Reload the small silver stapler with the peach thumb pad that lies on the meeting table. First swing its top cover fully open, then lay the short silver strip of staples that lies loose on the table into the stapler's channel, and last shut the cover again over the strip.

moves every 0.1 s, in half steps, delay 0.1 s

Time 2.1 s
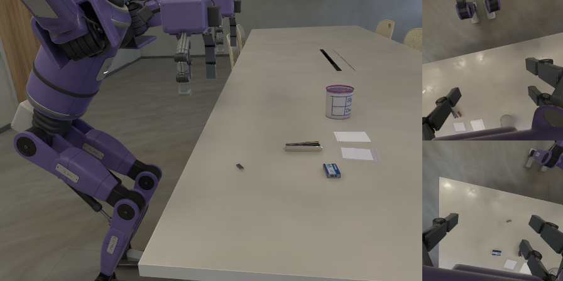C522 R490541426500600500515500599128e406471434 L508542550500600500515500599128e508494633

hold
E510500
E535500
E565500
E586500
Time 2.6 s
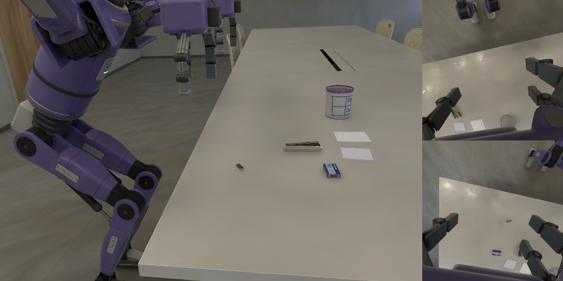C522 R490541426500600500515500599128e406471434 L508542550500600500515500599128e508494633

E587500
E565500
hold
hold
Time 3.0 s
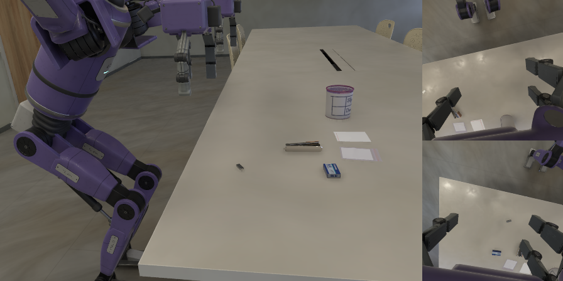C522 R490541426500600500515500599128e406471434 L508542550500600500515500599128e508494633

hold
hold
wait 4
R503506496502504499500
R505514491504512498500e500518487
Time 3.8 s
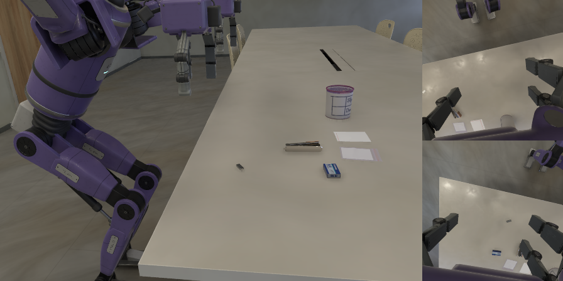C522 R490541426500600500515500599128e406471434 L508542550500600500515500599128e508494633

R509522487505520497500e502534477
R515532486507526497500e507544472
R523542487510532497500e512554470
R528552489513538498500e519564466
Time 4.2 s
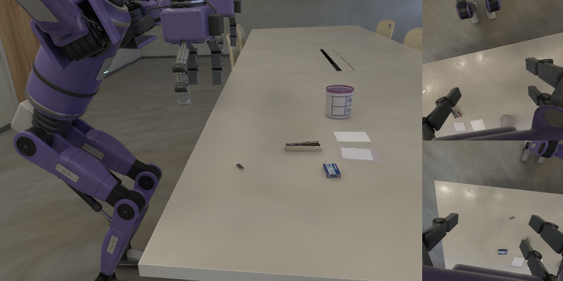C522 R492547423503600505532495595128e407480428 L508542550500600500515500599128e508495633

R538562495513542500500e530574465
R549570505514544502500e541580469
R557576517513544505500e554582474
R567578532512544507500e567580483
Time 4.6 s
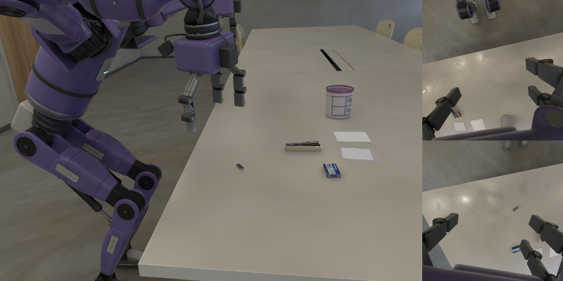C522 R501561423505599514560486578128e416498422 L508542550500600500515500599128e508494633

R575578546510544511500e579578493
R587570560505542511500e591570505
R590562572503538512500e598558515
R591550583499536512500e604544527
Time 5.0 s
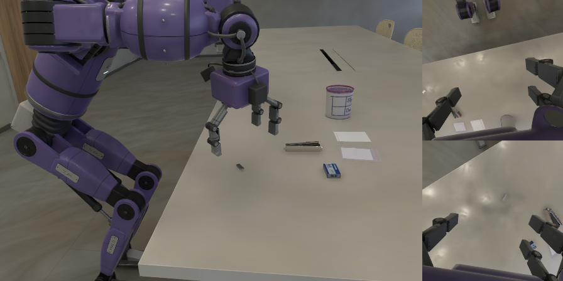C522 R519577434502598520584488553128e436513422 L508542550500600500515500599128e508494633

R590540590494534510500e607532537
R587528591490530507500e601524544
R581516590487526506500e593512550
R574506584486524503500e586498554
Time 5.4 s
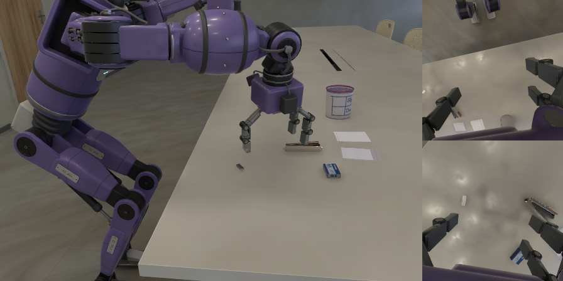C522 R538585453498599516595497531128e459519432 L508542550500600500515500599128e508494633

R566498577485522501500e574496553
R555492567486518498500e561490548
R545492556488514497500e550488543
R536488542489512496500e537486535
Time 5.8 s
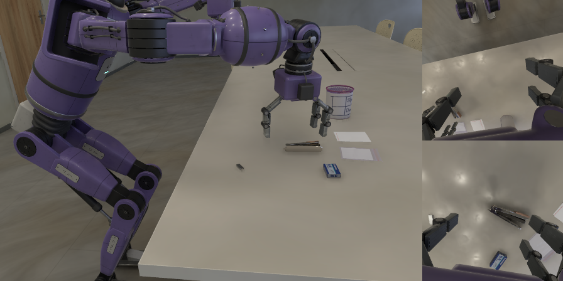C522 R552585469498600505599501516128e474517443 L508542550500600500515500599128e508494633

R523492529492508497500
R513494518496504497500
hold
hold
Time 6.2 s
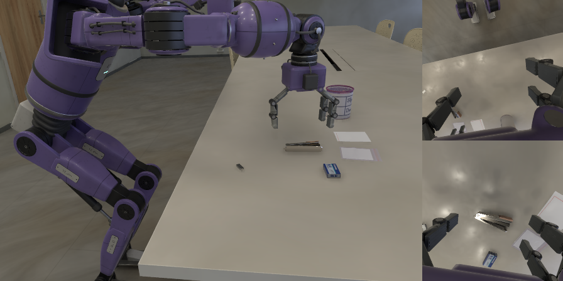C522 R556583475500600500599500511128e477516447 L508542550500600500515500599128e508494633

hold
R500506500
R500514500500500500493
R502526499
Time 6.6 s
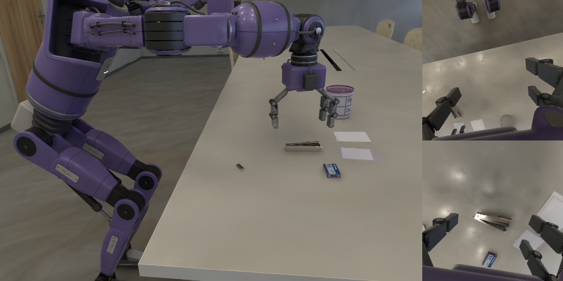C522 R556584475500600500599500511128e477517447 L508542550500600500515500599128e508494633

R502534499500498500491
R501536497
R501530497
R500526500
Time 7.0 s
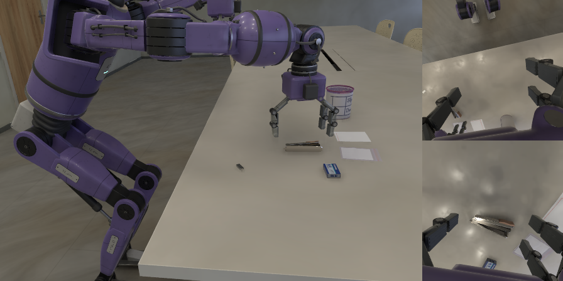C522 R557591475500600500599500512120e478520447 L508542550500600500515500599128e508494633

R500522500
R500512500
hold
R501500502500500500468
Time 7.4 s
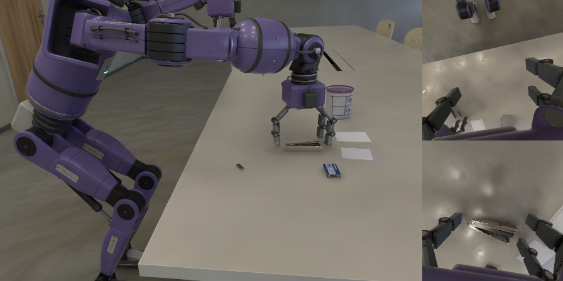C522 R557595475500600500599500512119e478522448 L508542550500600500515500599128e508494633

R500500500
hold
hold
hold
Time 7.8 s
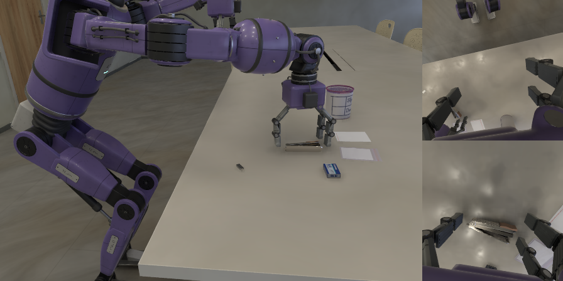C522 R557595475500600500599500512102e478522448 L508542550500600500515500599128e508494633

hold
hold
hold
R498488501502498499500 L505504493495490503500
R495474503507498501500 L512510483488478503500
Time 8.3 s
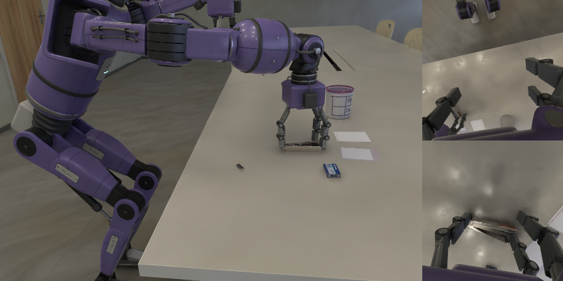C522 R557595475500600500599500512090e477522447 L508542550500600500514501599128e508495634

R492462506526494503500e486488485 L519520471479462508500
R487458506545490505500e479496479 L526528458470448512497
R479462508557488503500 L533532449466438512500
R469474513562486503500 L536532445464434513500
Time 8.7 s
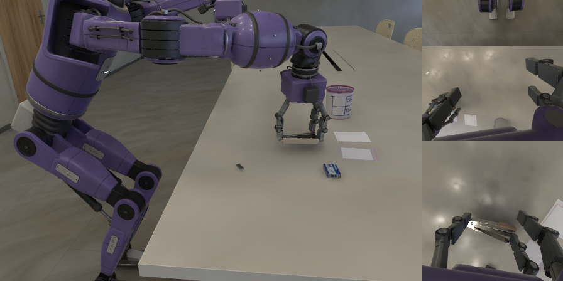C522 R554586476497597524598499518090e473521443 L513547542496598481481517597128e508501637

R459488516563486503500 L536532447463434516500
R452494516565488502500 L537532449461436517495e493536528
R452498516564488500500 L535532448461438521500
R454504516564488500500 L534532446461440525500
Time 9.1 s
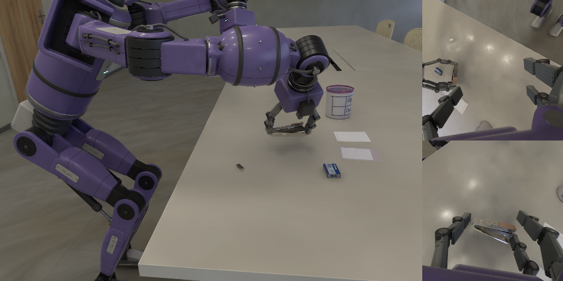C522 R545584480492576565596489525090e465531437 L521554531500589454435535568122e507509642

R462522514562490499500 L536532447461442530500
R471536509555492500500e502570519 L537534449459444535500
R483538506534496501500 L536532449458448538500
R493530503512498501500 L533532449457450541500
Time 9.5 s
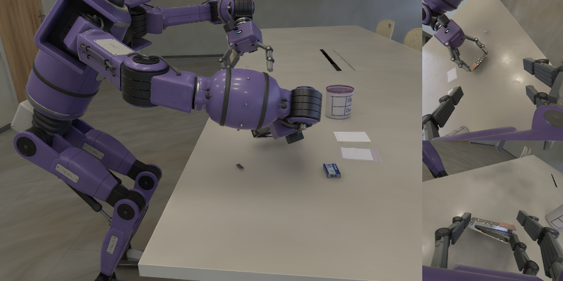C522 R538588482487542590594477524090e464544440 L529561519505573432407528523122e507521644

R497516504 L528534448457452543500e496566497
L527538449457456543500e497568493
R500502500 L518548445464466535500
L511556444475478526500
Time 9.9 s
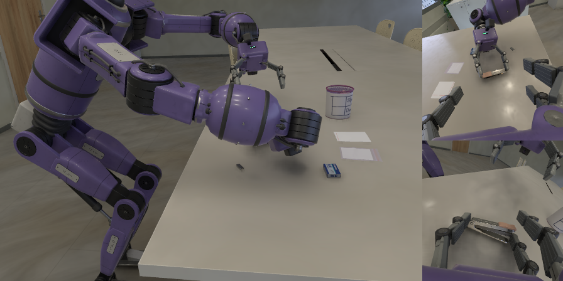C522 R537591482487541590594477524090e465546440 L535569508512552415401498485122e507536641

L506548453486490513500
R500500500500500500526 L502534468
L501518484
hold
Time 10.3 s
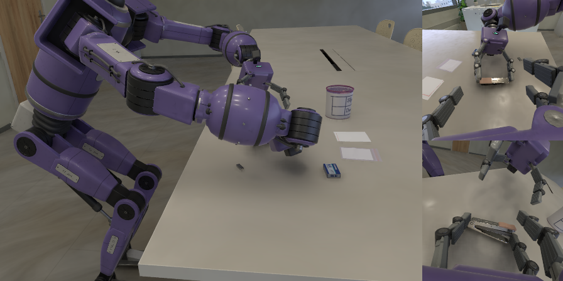C522 R537591482487541590594477524090e465546440 L537578499513545412403487479122e508544635

hold
hold
hold
hold
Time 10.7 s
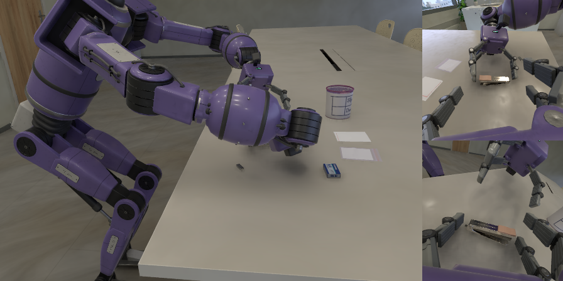C522 R537591482487541590594477524116e465546440 L537578499513545412403488479122e508544635

hold
hold
R502494495
R502486486
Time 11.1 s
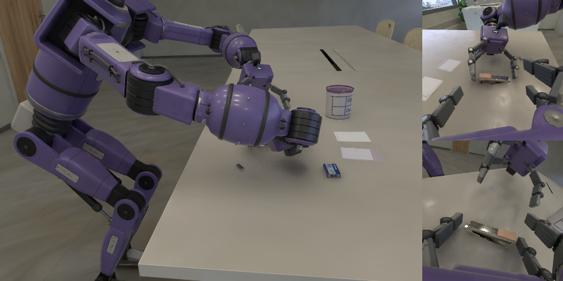C522 R537591482487541590594477524116e465545440 L537578499513545412403488479122e508544635

R503474474
R504468467500498496486
R506470471497488479500
R506478479493476463462
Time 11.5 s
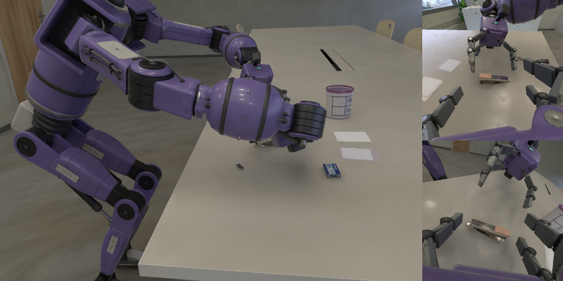C522 R538585476486542590592471528116e467542441 L537578499513545412403488479122e508544635

R505486491492468446500
R504492498491460435460e495478494
R502494499489456432460e490476489
R503494501488454430460
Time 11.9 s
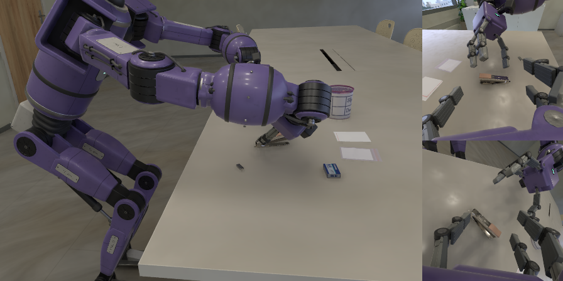C522 R539583475484556582558439553071e467538440 L537578499513545412403488479122e508544635

R504496503489450432469
R503496501490448434500
R503494501489444436500
R503494501488442439500e494484492
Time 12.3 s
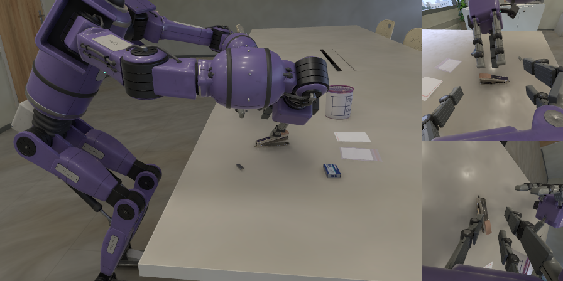C522 R540582475486570570497429570040e464536437 L537578499513545412403488479122e508544635

R504494503490440443500
R503496501489438445500
R503496501488434448500
R503494501487432451500
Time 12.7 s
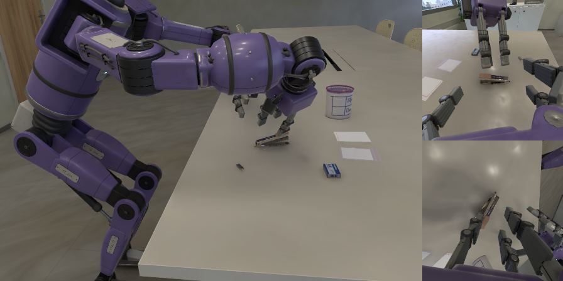C522 R540581475487581557438449560040e464533436 L537578499513545412403488479122e508544635

R504494503486430453500e502484499
R503494501485428456500
R503494501485426460500
R503494501486424462500 L499502498
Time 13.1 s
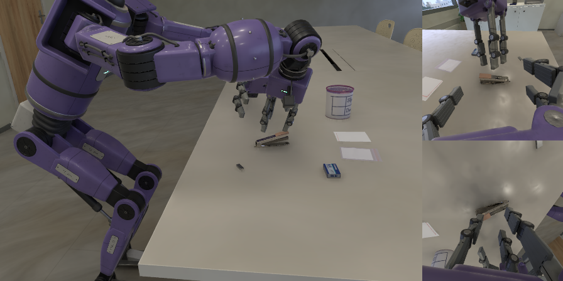C522 R541579476490591540404481518040e465531437 L537578499513545412403488479122e508544635

R503494501486424467500 L501506493
R503494501484422472500e507486505 L501510484500502500495
R504494503483420475500 L504520471
R503494501484420477500 L508528461500502500492
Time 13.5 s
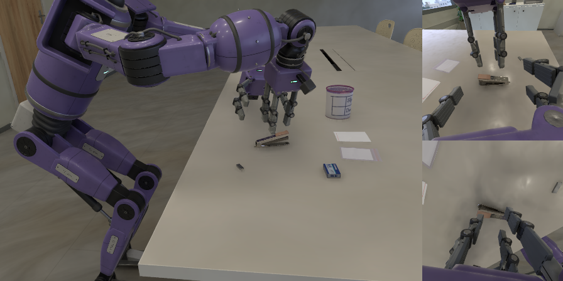C522 R542578476492597523408502461040e466528438 L537581495512545412403488480120e508546631

R503496501484420481500 L506534453
R504496503481422485500 L507532450500502500496
R503500507482428486500 L506530457500502500500
R503506510485436487494e504492503 L507524463500502500496e505508460
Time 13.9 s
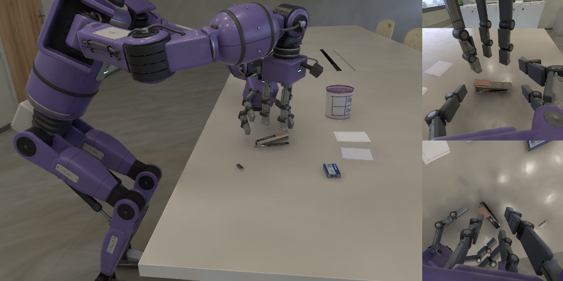C522 R542577477496600507446503416040e468527439 L538588485510545411402487482110e510550620

R499516516489452492500 L505518469
R498526523493470495490 L503512474
R498534528496486497500 L501508488
R498536523 L501502497
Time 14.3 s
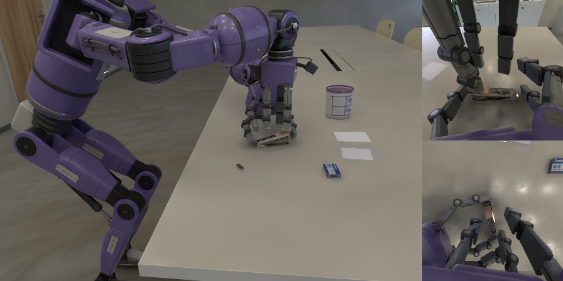C522 R542582481500600499470500405030e469529440 L539591480510545411402487483106e510552615

R496534515
R498528505500500500480 L500500500500500500477
R500514500
hold
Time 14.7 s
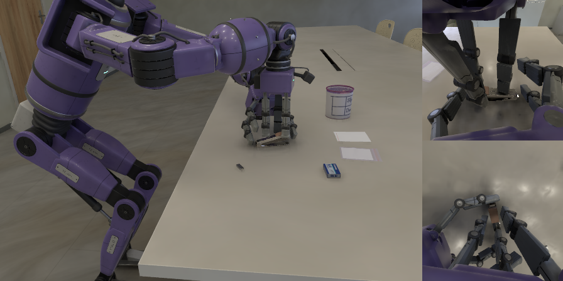C522 R542588483500600499470499405015e469532441 L539591480510545411402487483106e510552615

hold
hold
hold
hold
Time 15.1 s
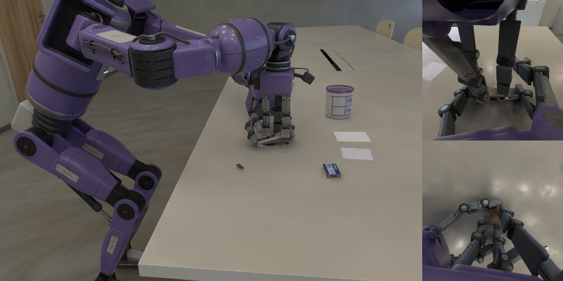C522 R542588483500600499470499405014e469531441 L539591480510545411402488483088e510552615

hold
R498494501500500504500
R496486500500500509500
R496482500499500512500
R496480500499500512500
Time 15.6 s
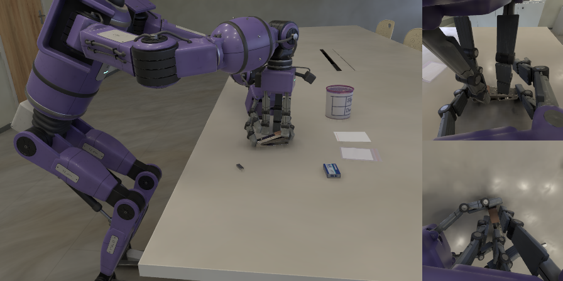C522 R541586483495600499470497405014e471531442 L539590480510545411402487483088e510552615

R494480501499498512500
R493482499499498512500
R491484500499500512500
R491486500499500512500
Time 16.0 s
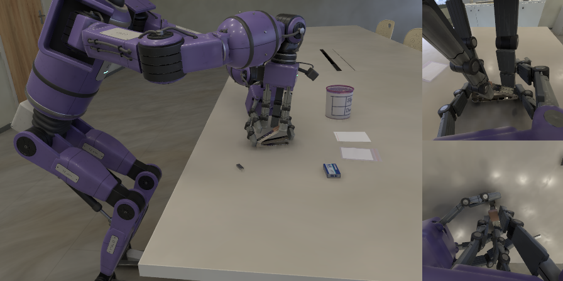C522 R540582483486599498470494405014e474529445 L539591480510545411402487483089e510552615

R494490501499500507500
hold
hold
R500500500 L502500499500500500539
hold
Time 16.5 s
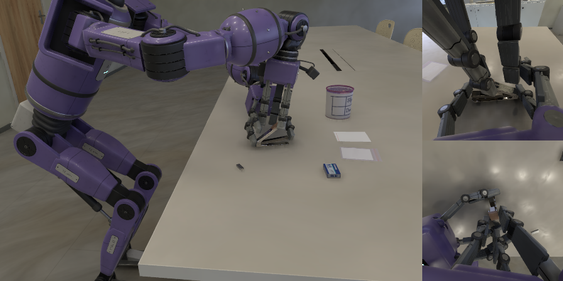C522 R539581483483599498471493405014e475529445 L539591480510545411402487483089e510552615

hold
hold
hold
hold
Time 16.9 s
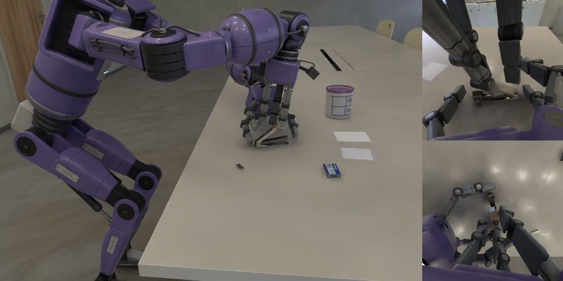C522 R539581483483598498471493405014e475529445 L539591480510545411402487483128e510552615

R500500500500500500510 L498500501
R500500500500500500509 L497500504500506500500
L499498507500512500500
L496494511502520499500
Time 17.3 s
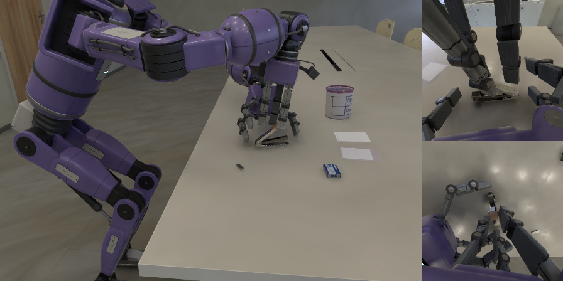C522 R539581483483598498471493405016e475529445 L539591480507545411402488486128e510552615

L491492513502530499500
L488490517500536500500
L486492518498538501500
L485496516498540501500
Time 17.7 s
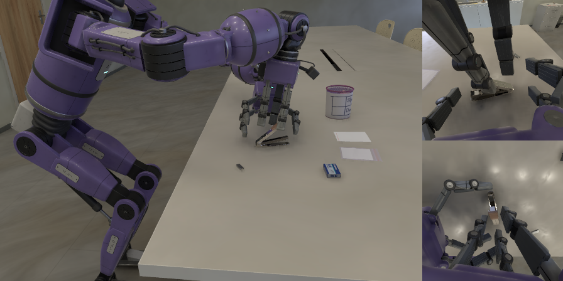C522 R539581483483598498471493405024e475529445 L537589484487546412401488508128e508557613

L484500517500540500500
L484502517500538500500
L483502515500536500500
L486508511500528500500
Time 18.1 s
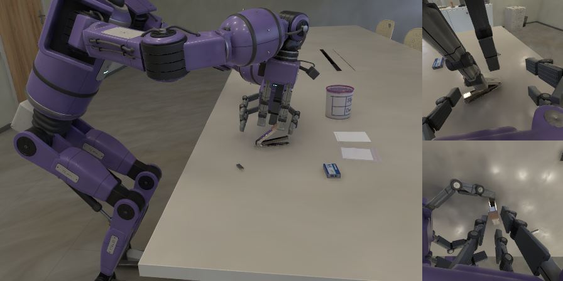C522 R539581483483598498471493405024e475529445 L533589488462545419408487537128e508558605

L493512508502520499500
R501502502500498500500 L498516505502510499500
L501516502
R503502501500498500500 L500514500
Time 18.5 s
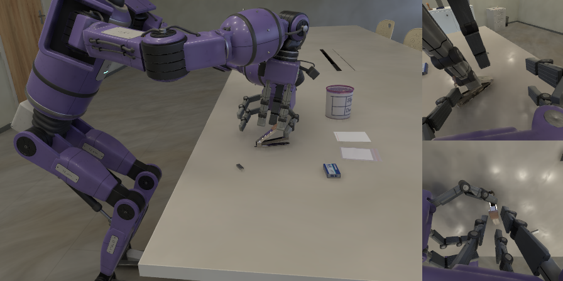C522 R539581483483598498472493404024e475529446 L532591489452545425413488548128e508558600

R502502499
hold
hold
R504502498500504500500
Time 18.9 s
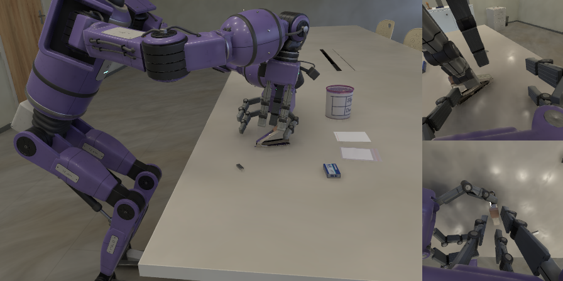C522 R539581483483598498472493404023e475529446 L532592489452545425413488548128e508558600

R505504497500508500489
hold
R502500499
hold
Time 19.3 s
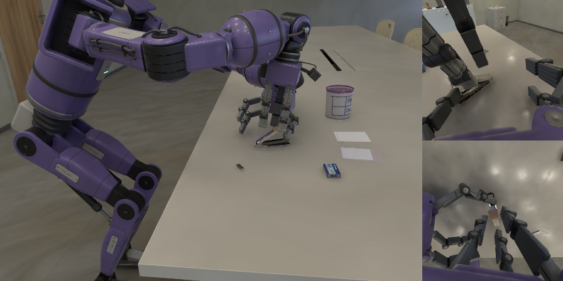C522 R540582483483598498469493405018e476529446 L532592489452546425413488548128e508558600

hold
hold
R500498500500500500497
R491490500e493476490
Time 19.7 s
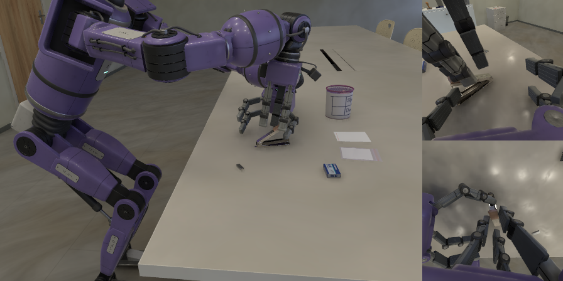C522 R540582483483598498469493405015e476529446 L532592489452546425413488548128e508558601

R479480499e484464481
R467474496
R460474495
R458480496
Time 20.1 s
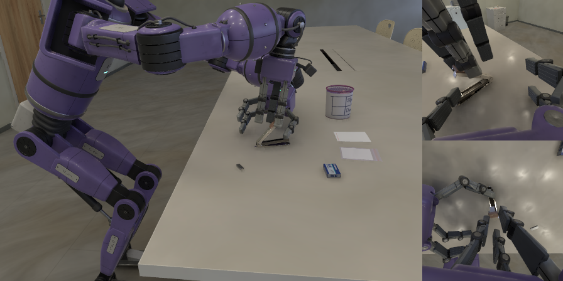C522 R535578482484599498469493405015e471523441 L532592489452545425413488548128e508558601

R456486497
R454494496
R454500496
R455510495
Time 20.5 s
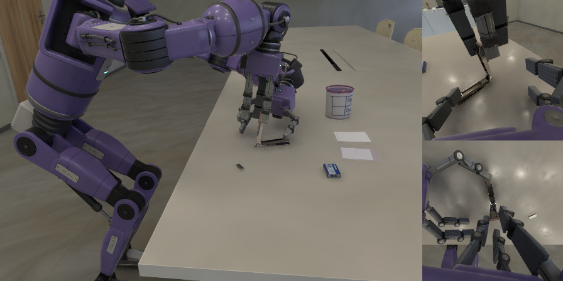C522 R525575481483599498469493405015e464522436 L532592489452545425413488548128e508558601

R457516494
R460524495
R462530496
R470536497e478500486
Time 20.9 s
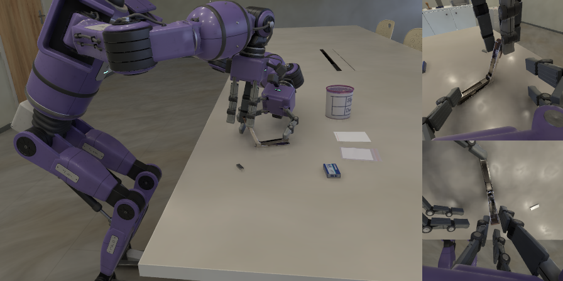C522 R515579480483599498469493405015e457522431 L532592489452545425413488548128e508558600

R474540497
R481538498
R488534499
R493520499
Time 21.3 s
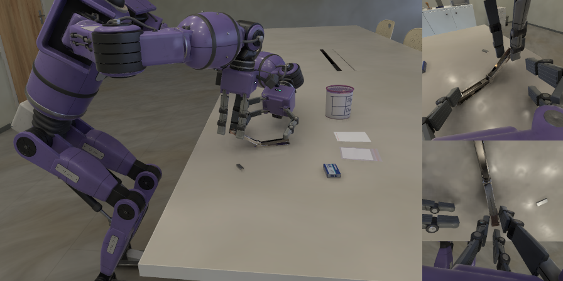C522 R510587480483599498469493405015e454523429 L532592489452546425413488548128e508558601

R497508499
hold
R500500500
R500500500500500500517
hold
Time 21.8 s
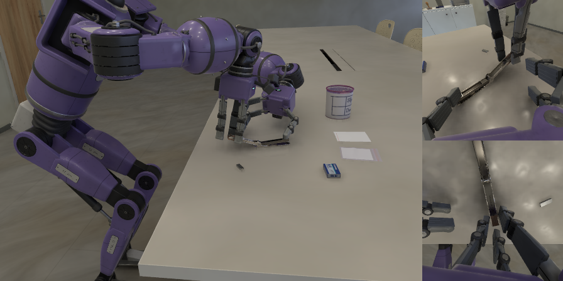C522 R510589480483599498469493405015e454524429 L532592489452546425413488548128e508558601

hold
hold
hold
hold
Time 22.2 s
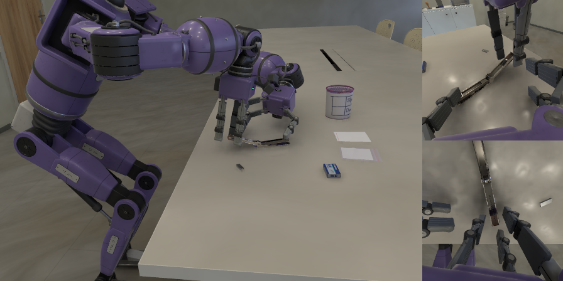C522 R510589480483599498469493405032e454524429 L532592489452546425413488548128e508558601

hold
R503490501
R503478501
R504460498500502500500
R505450493498510501503
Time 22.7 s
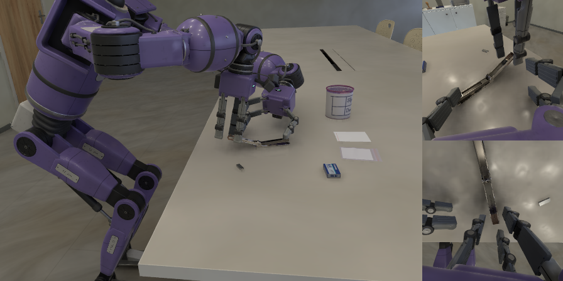C522 R510585480483599498469493405032e454522429 L532592489452546425413488548128e508558601

R507458477496528497500
R508474461495548494506
R508486447492564493500
R509494440491574491500e461472483
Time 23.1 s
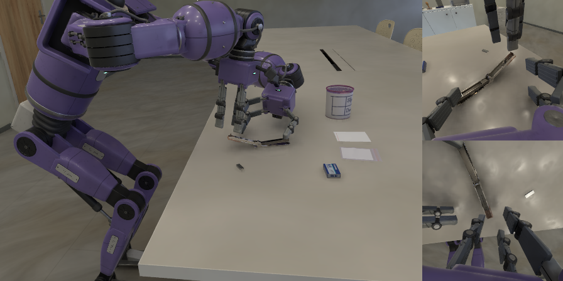C522 R511577474486599499444491417038e449518427 L532592489452546425413488548128e508558601

R508498438490576489500
R508498438491576491500 L500502500
R508512447494578492500
R506526457496578491503
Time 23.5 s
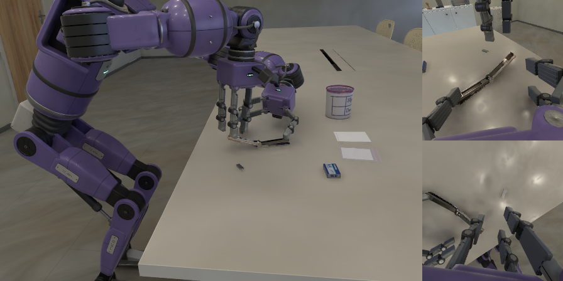C522 R513577460492600500407493463038e441514424 L532592489452546425413488548128e508558600

R505540464497574490500
R504546471497566490500
R501542479499544494500
R501532488499520498500
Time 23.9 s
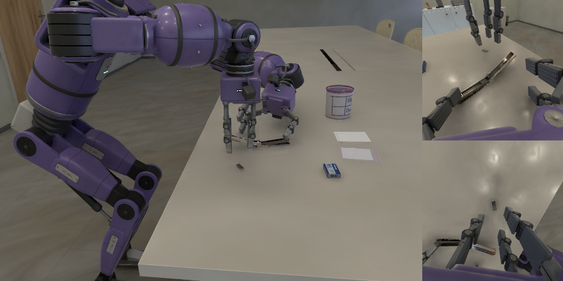C522 R514586453499600500401499514041e437514422 L532592489452546425413488548128e508558601

R501518493499506498500
hold
R500500500500500500500
hold
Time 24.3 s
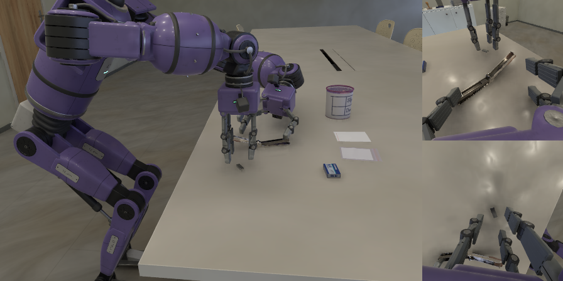C522 R514589452500600500402500520041e436515422 L532592489452546425413488548128e508558600

R501502502500500500477
R501510502500502500500
R501520502500504500474
R501524502
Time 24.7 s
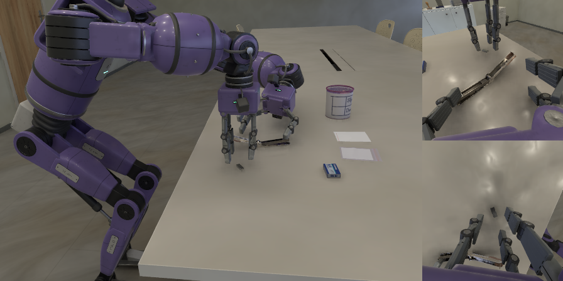C522 R514590452500600500402500521041e437516422 L532592489452546425413488548128e508558600

R500522500
R500512500
hold
hold
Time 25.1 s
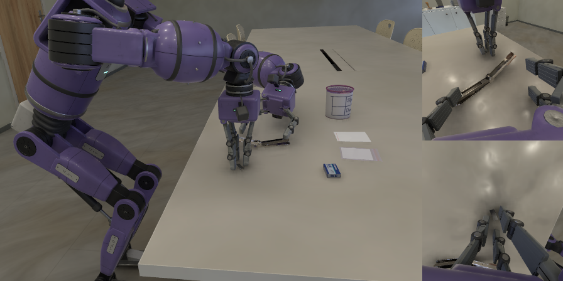C522 R514594452500600500402500522015e437517422 L532592489452546425413488548128e508558601

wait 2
R500502500
R500508500
R500512500
R502512499
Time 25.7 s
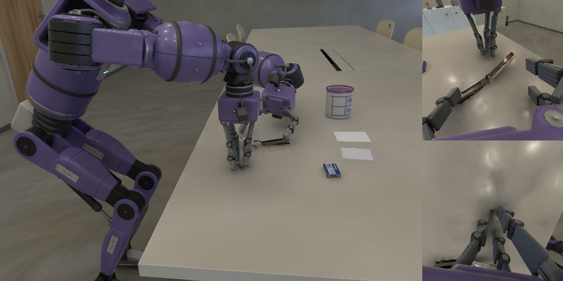C522 R514595452500600500402500522015e437517422 L532592489452546425413488548128e508558600

R500500500 L500500500500500500500
hold
hold
hold
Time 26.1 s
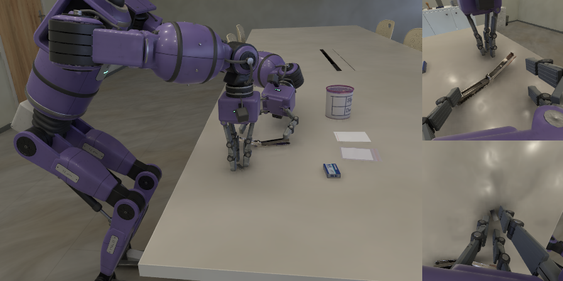C522 R514595452500600500402500522015e437517422 L532592489452546425413488548128e508558601

hold
hold
R502500499
R502500499500502500493
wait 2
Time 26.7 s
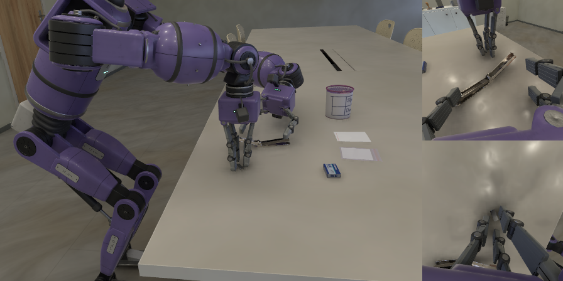C522 R514595452500600500403500522015e437517422 L532592489452546425413488548128e508558601

hold
hold
R500500500500500500497
hold
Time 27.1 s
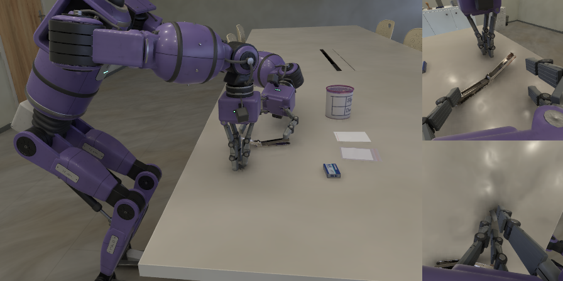C522 R514595452500600500403500522006e437517422 L532592489452546425413488548128e508558601

hold
hold
R500496500
R500492500
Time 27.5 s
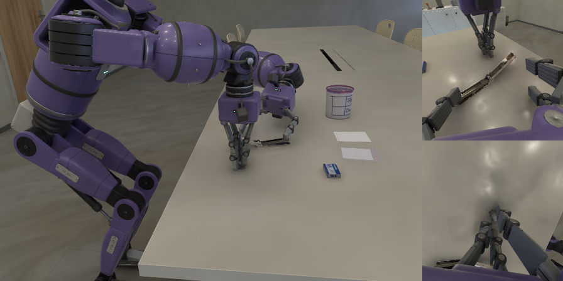C522 R514595452500600500403500522004e437517422 L532592489452546425413488548128e508558601

R500484500
R500478500
R500484500
hold
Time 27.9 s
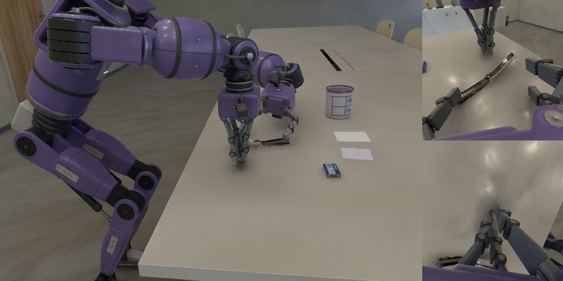C522 R514591452500600500403500522004e437516422 L532592489452546425413488548128e508558601

hold
hold
hold
R504490505500494500500
R509480509502486499500
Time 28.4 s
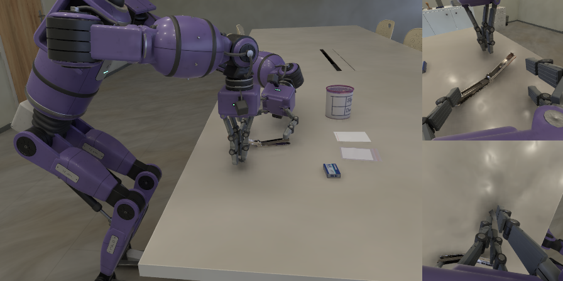C522 R515590453500600500402500521004e437516422 L532592489452546425413488548128e508558601

R516468519504470498500
R523464529507454497500
R532470538508442494500
R537484544509436491500
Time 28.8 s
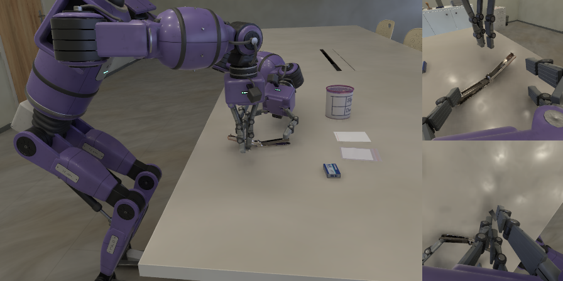C522 R519583459502600505401503489004e441517423 L532592489452546425413488548128e508558601

R544494550508436489500
R546500553508436489500e538520515
R548502552510436488500e539520517
R545504552510438488500e544524521
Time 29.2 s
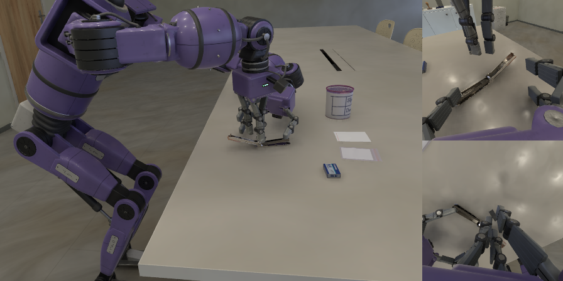C522 R529582470505599514418512443004e449521427 L532592489452546425413488548128e508558601

R538508546506448490500e536524518
R530512539504464494500e534520519
R518518533503480496500
R513520527501492497500
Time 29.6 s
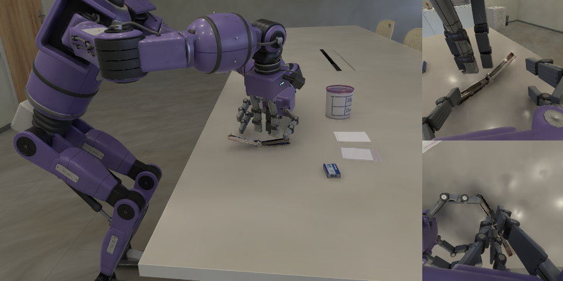C522 R536585479505598519439518423004e457526431 L532592489452546425413489548128e508558601

R508524521
R508522521
R504514513
hold
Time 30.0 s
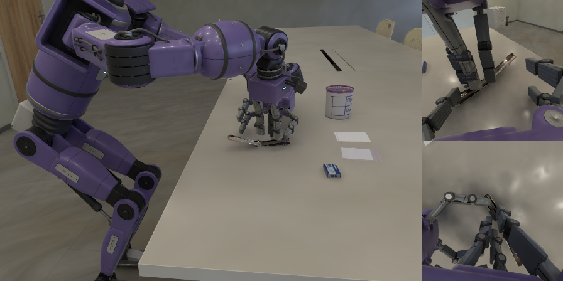C522 R537589483505598519440518422004e459529433 L532592489452546425413488548128e508558601

hold
R501504497
R502508499
R502510499
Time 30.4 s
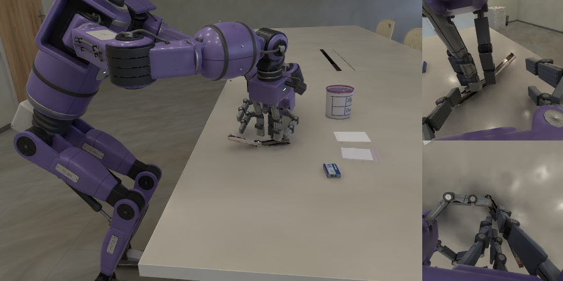C522 R538590483505598519440518422004e459529433 L532592489452546425413488548128e508558601

R502510499
hold
R501504497
hold
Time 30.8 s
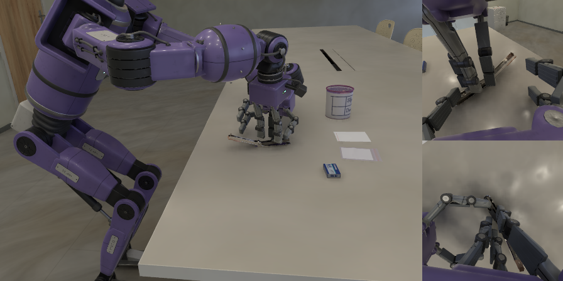C522 R538591483506598519440518422004e459530433 L532592489452546425413488548128e508558601

R501504497496500500500
R500504500491500500500
R498504501488500499500
R498504501488500499500
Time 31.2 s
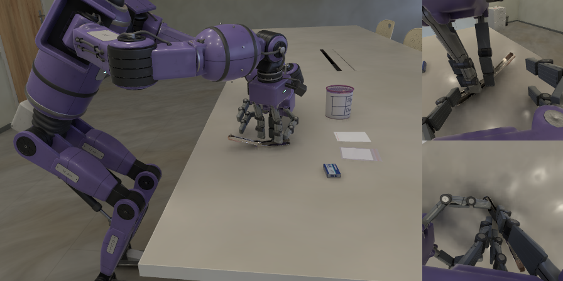C522 R538591483506599513440514422004e460529434 L532592489452546425413488548128e508558601

R501504502487502500500
R501504502487502500500
R499504503488500499506
R498502501493500499500
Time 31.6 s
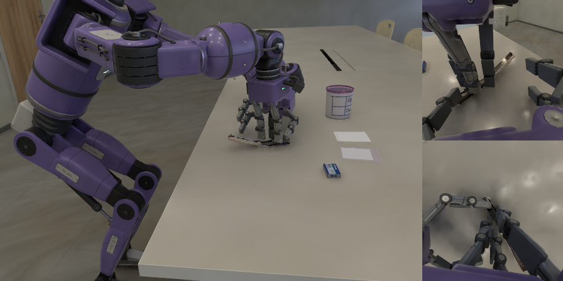C522 R538592483507600504439507421004e463529435 L532592489452546425413488548128e508558601

hold
R500502500
hold
hold
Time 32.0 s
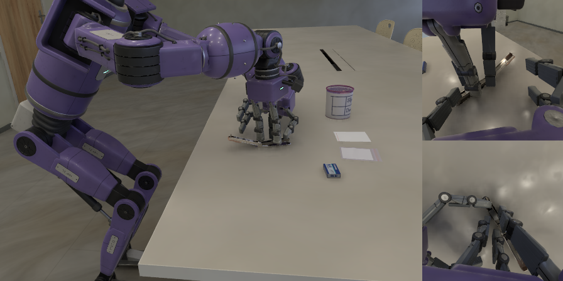C522 R538592483507600503439507421012e463529435 L532592489452545425413488548128e508558601

hold
R500492500
R500484500
R493468499 L500490500
R483458497 L500480500
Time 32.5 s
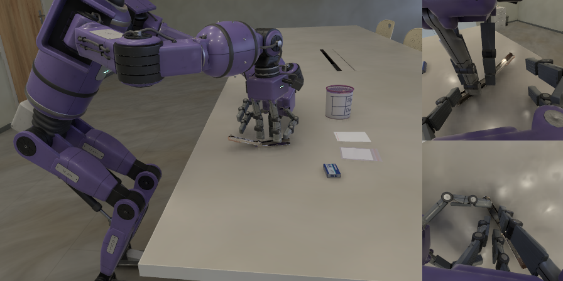C522 R537589483507600503439507421012e462528435 L532592489452546425413488548128e508557601

R457450494501498502500 L493484499500502500500
R436452491499496503504 L483496497
R431464491499490507500e462464476 L480504496500504500500
R438482492500484513510 L484508499
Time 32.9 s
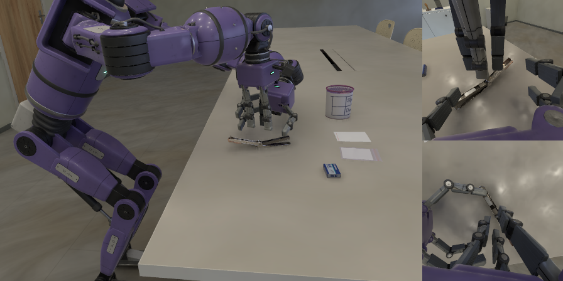C522 R527579482507600502441506420012e455521430 L530590489451546425414488549128e509557602

R448494494500478518500 L491514500
R451502495498472519515 L497516499
R454506493497470521500 L499510498
R459510493497472521500
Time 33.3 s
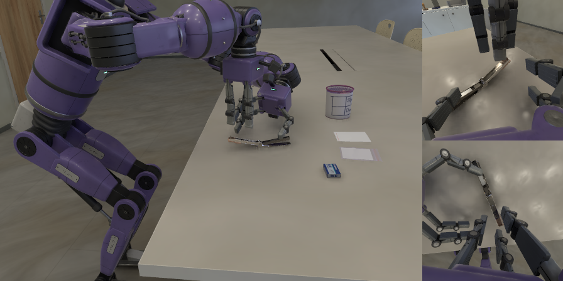C522 R515578480494600501456498410028e453519429 L528592489451546426414489550128e508559602

R470518497497478517500
R479524499498486510500
R490522498500494504500
R497516499501498502503
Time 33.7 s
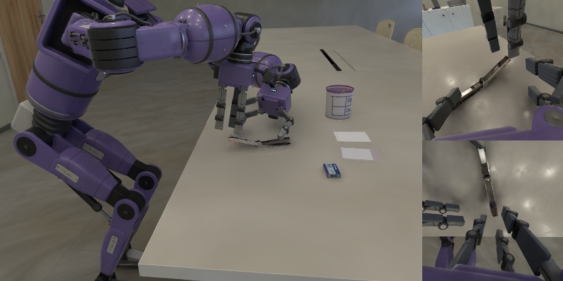C522 R509582480484599498469493405028e453521429 L528592489451546426414489550128e508559602

R500510500
hold
hold
hold
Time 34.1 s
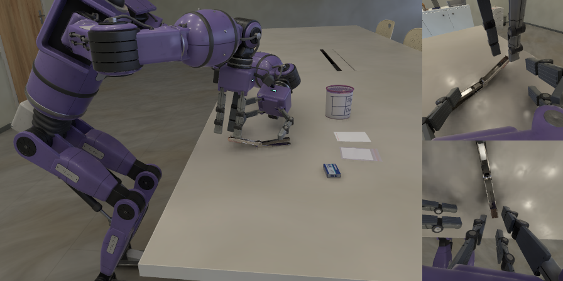C522 R509584480483599498470493405031e453522429 L528592489451546426414489550128e508559602

hold
hold
R500508500
R500516500500502500500
R500520500498502501497
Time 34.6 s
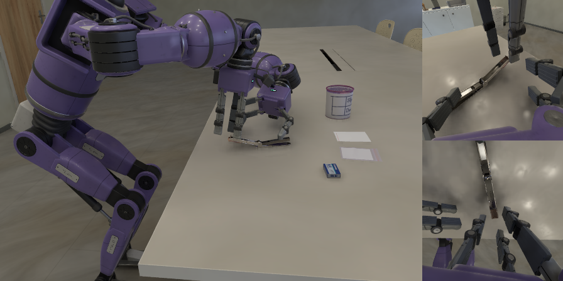C522 R509585480483599498469493405031e453522429 L528592489451546426414489550128e508559602

R502518499
R500518500
R500518500502502499500
R500512500
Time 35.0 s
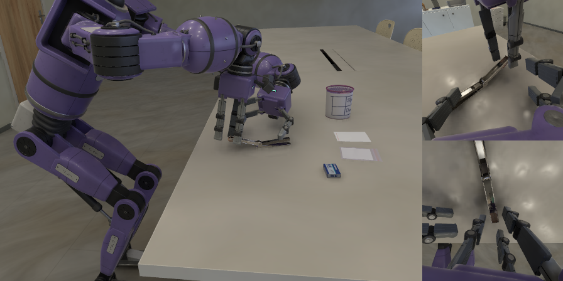C522 R509589480483599498469493405028e454524429 L528592489451546426414489550128e508559602

hold
hold
R500500500500500500484
hold
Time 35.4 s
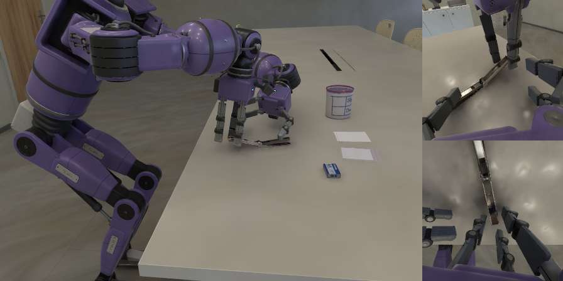C522 R509590480483599499468493405020e453524429 L528592489451546426414489550128e508559602

hold
hold
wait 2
R504488500
R510474502
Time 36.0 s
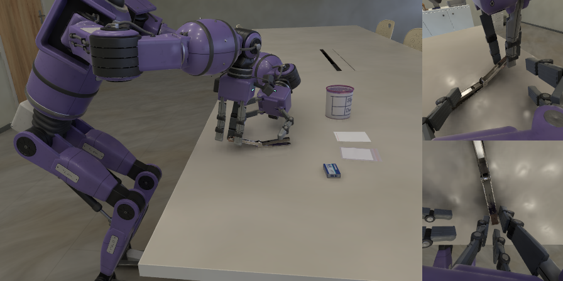C522 R509589480483599498468493405015e454524429 L528592489451546426414489550128e508559602

R517464503
R521460503
R528462502e521486512 L500502500
R534466501e525488515
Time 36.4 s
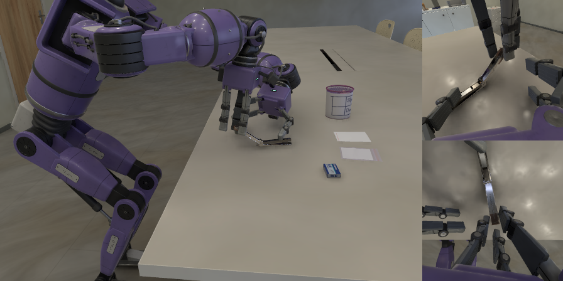C522 R514581480483598499468493405015e457522431 L528592489451546426414489550128e508559602

R539472503
R542478504
R544484503
R546490504
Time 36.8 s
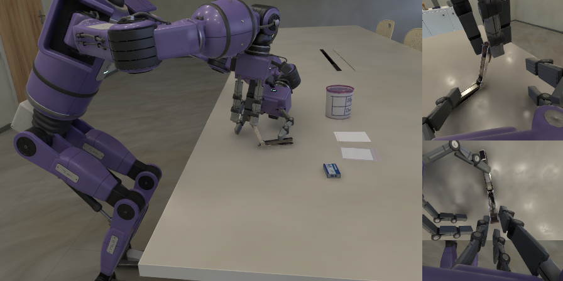C522 R523575481482598499468493405015e464522435 L528592489451546426414489550128e508559602

R547498506
R546504504
R546514502 L500496500
R544522503 L504490500
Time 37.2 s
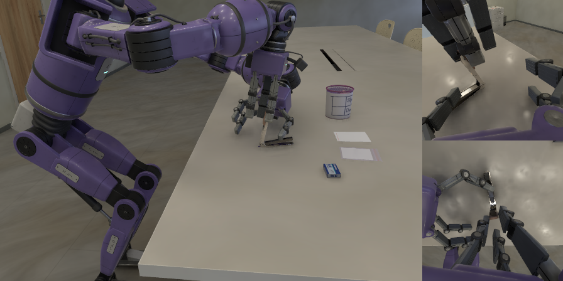C522 R533575482483598499468493405015e471523441 L528592489451546426414489550128e508559602

R537526502 L521484503
R528528502 L540478505
R521528501 L561476511
R518528500 L571476519
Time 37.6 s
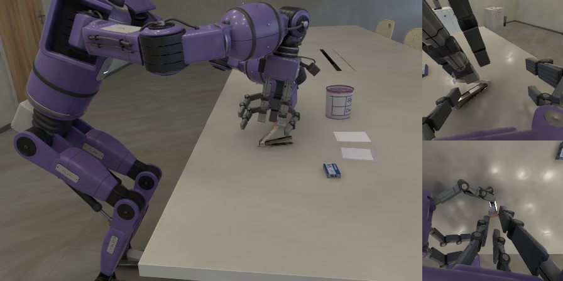C522 R540580482483599499468493405015e476526446 L536588490450546426414488550128e510554597

R518528500 L567468537
R516528501 L553460554
R512526501 L542456568500500500500
R508524503e505502506 L527460574
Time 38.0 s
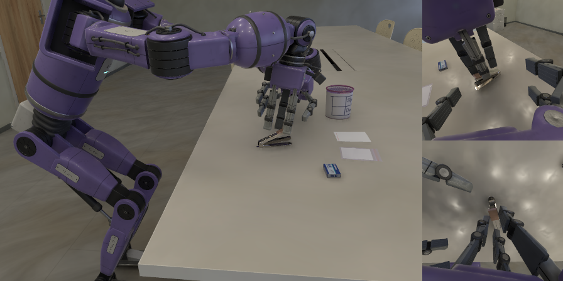C522 R544586483483599499468493405015e478529448 L548580501450545426414488550128e512547598

R506520499 L503464581
R504512500 L481466589
R501510502 L468468595
R500506500 L466466594
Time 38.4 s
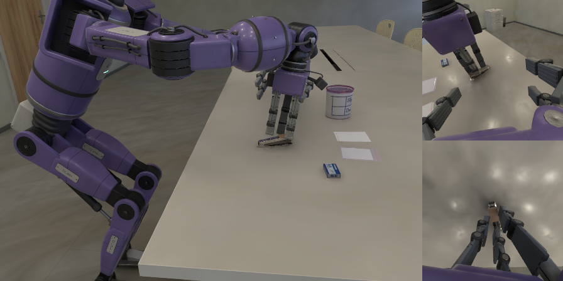C522 R545588483483599498468493405015e478529449 L546572520451546426414489550128e511547619

L466468590
L469472582
L478480560
L487488537
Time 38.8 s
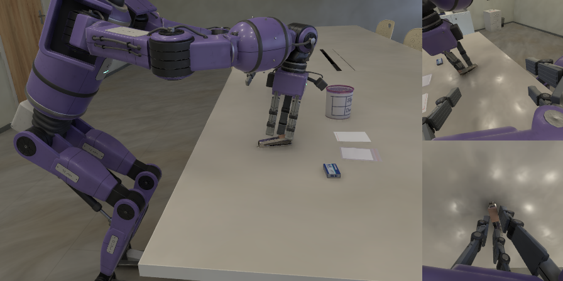C522 R545589483483599498468493405015e478529449 L540566538451546426414489550128e506545638

L493494517
hold
hold
hold
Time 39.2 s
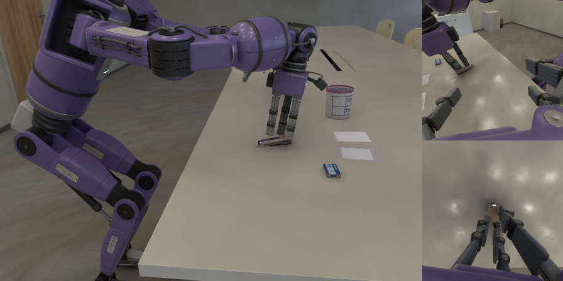C522 R545589483483599498468493405015e478529449 L539565540450545426414488550128e505545640

hold
R500502500
L501502497
hold
hold
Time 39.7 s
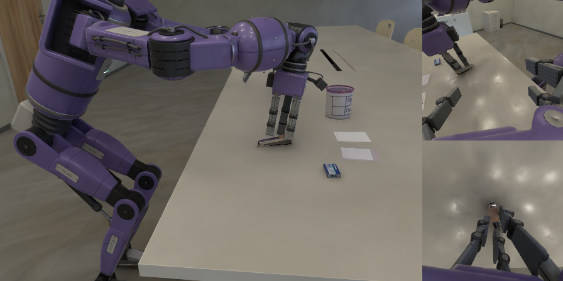C522 R545589483483599499468493405015e478529449 L539565540450545426414488550128e505545639

hold
R500496500
R503490496
R512476492
R520468486500502500500
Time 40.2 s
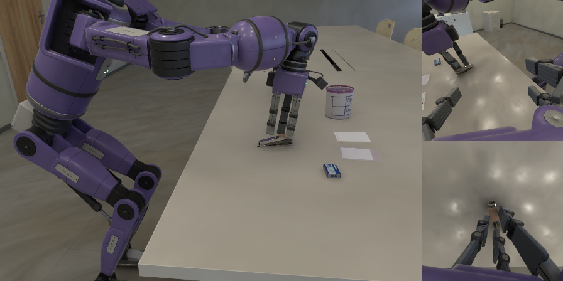C522 R545587482483599498468493405015e479528449 L539565540450545426414488550128e505545639

R538474477500504500500
R552490470498504501500
R552512470498504501500
R543526475499504498500
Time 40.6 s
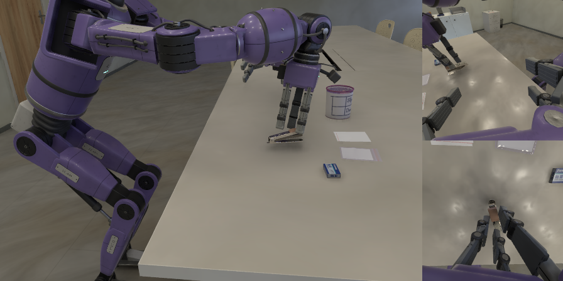C522 R554583477482598499466493406015e485526457 L539565540450545426414488550128e505545639

R524526486
R509518496
hold
hold
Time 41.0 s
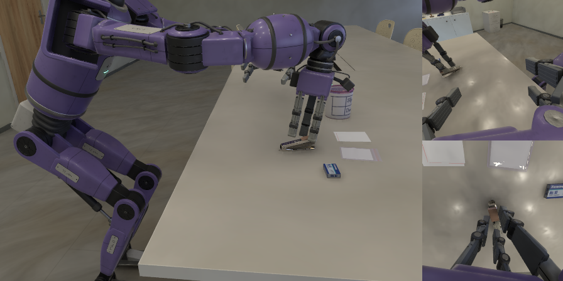C522 R559587474483599499464493407015e486528459 L539565540450545426414488550128e505545639

R501504497
hold
hold
R500502500500500500519
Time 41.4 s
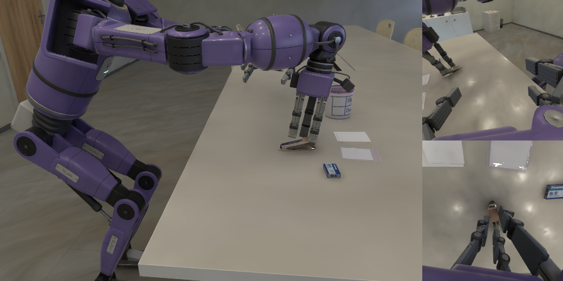C522 R559588474483599499464493407015e486528459 L539565540450545426414488550128e505545639

hold
hold
hold
hold
hold
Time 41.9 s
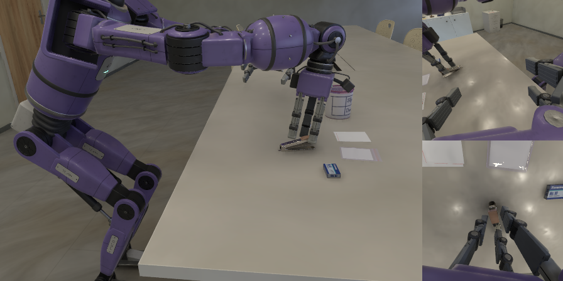C522 R559588474483599499464493407034e486528459 L539565540450545426414488550128e505545639

hold
R498490501
R496476502
R492458502
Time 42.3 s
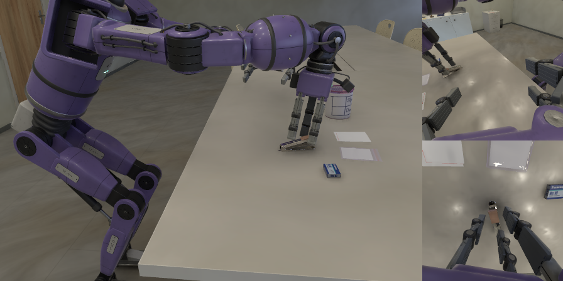C522 R558587474483599499464493407034e486527458 L539565540450545426414488550128e505545639

R484442503500500500525
R460436508
R435438514498500501540e459468447
R424440517500500500540e453454445 Le502492504
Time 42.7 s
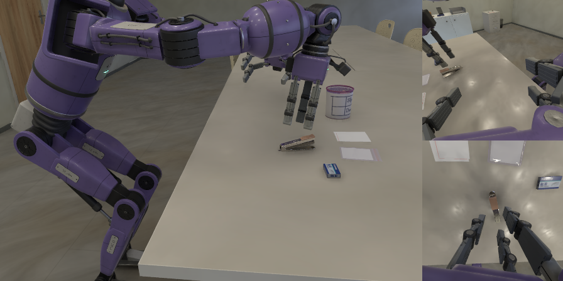C522 R552574476484599499464493407034e480521451 L539565540450545426414488550128e505545639

R426444516501500502540e458454454
R442458513501500502537e464462466
R462476509e481470483
R482490504e489480492
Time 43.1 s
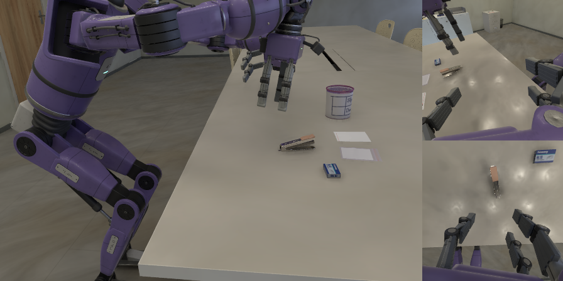C522 R538564479484599498464493407082e472513443 L539565540450545426414488550128e506544640

hold
hold
R500500500501500502500
R500500500
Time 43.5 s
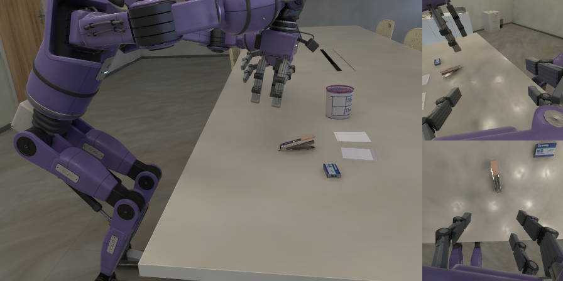C522 R537563479484599499464493407090e472512442 L539565539450545426414488550128e506544640

hold
hold
hold
hold
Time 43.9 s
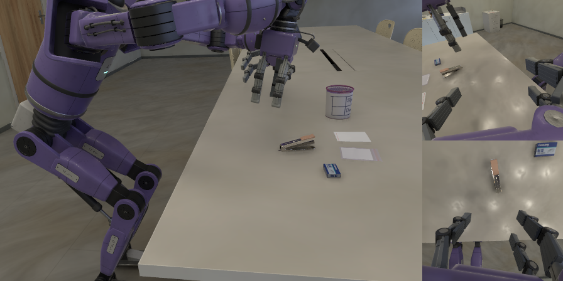C522 R537563479483599499464493407090e472512442 L539565540450545426414488550128e506544640

hold
hold
hold
hold
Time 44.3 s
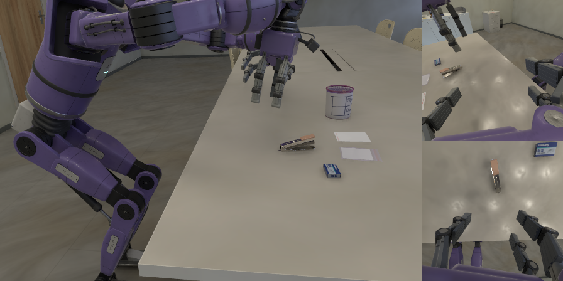C522 R537563479483599499464493407090e472512442 L539565540450545426414488550128e506544640

done
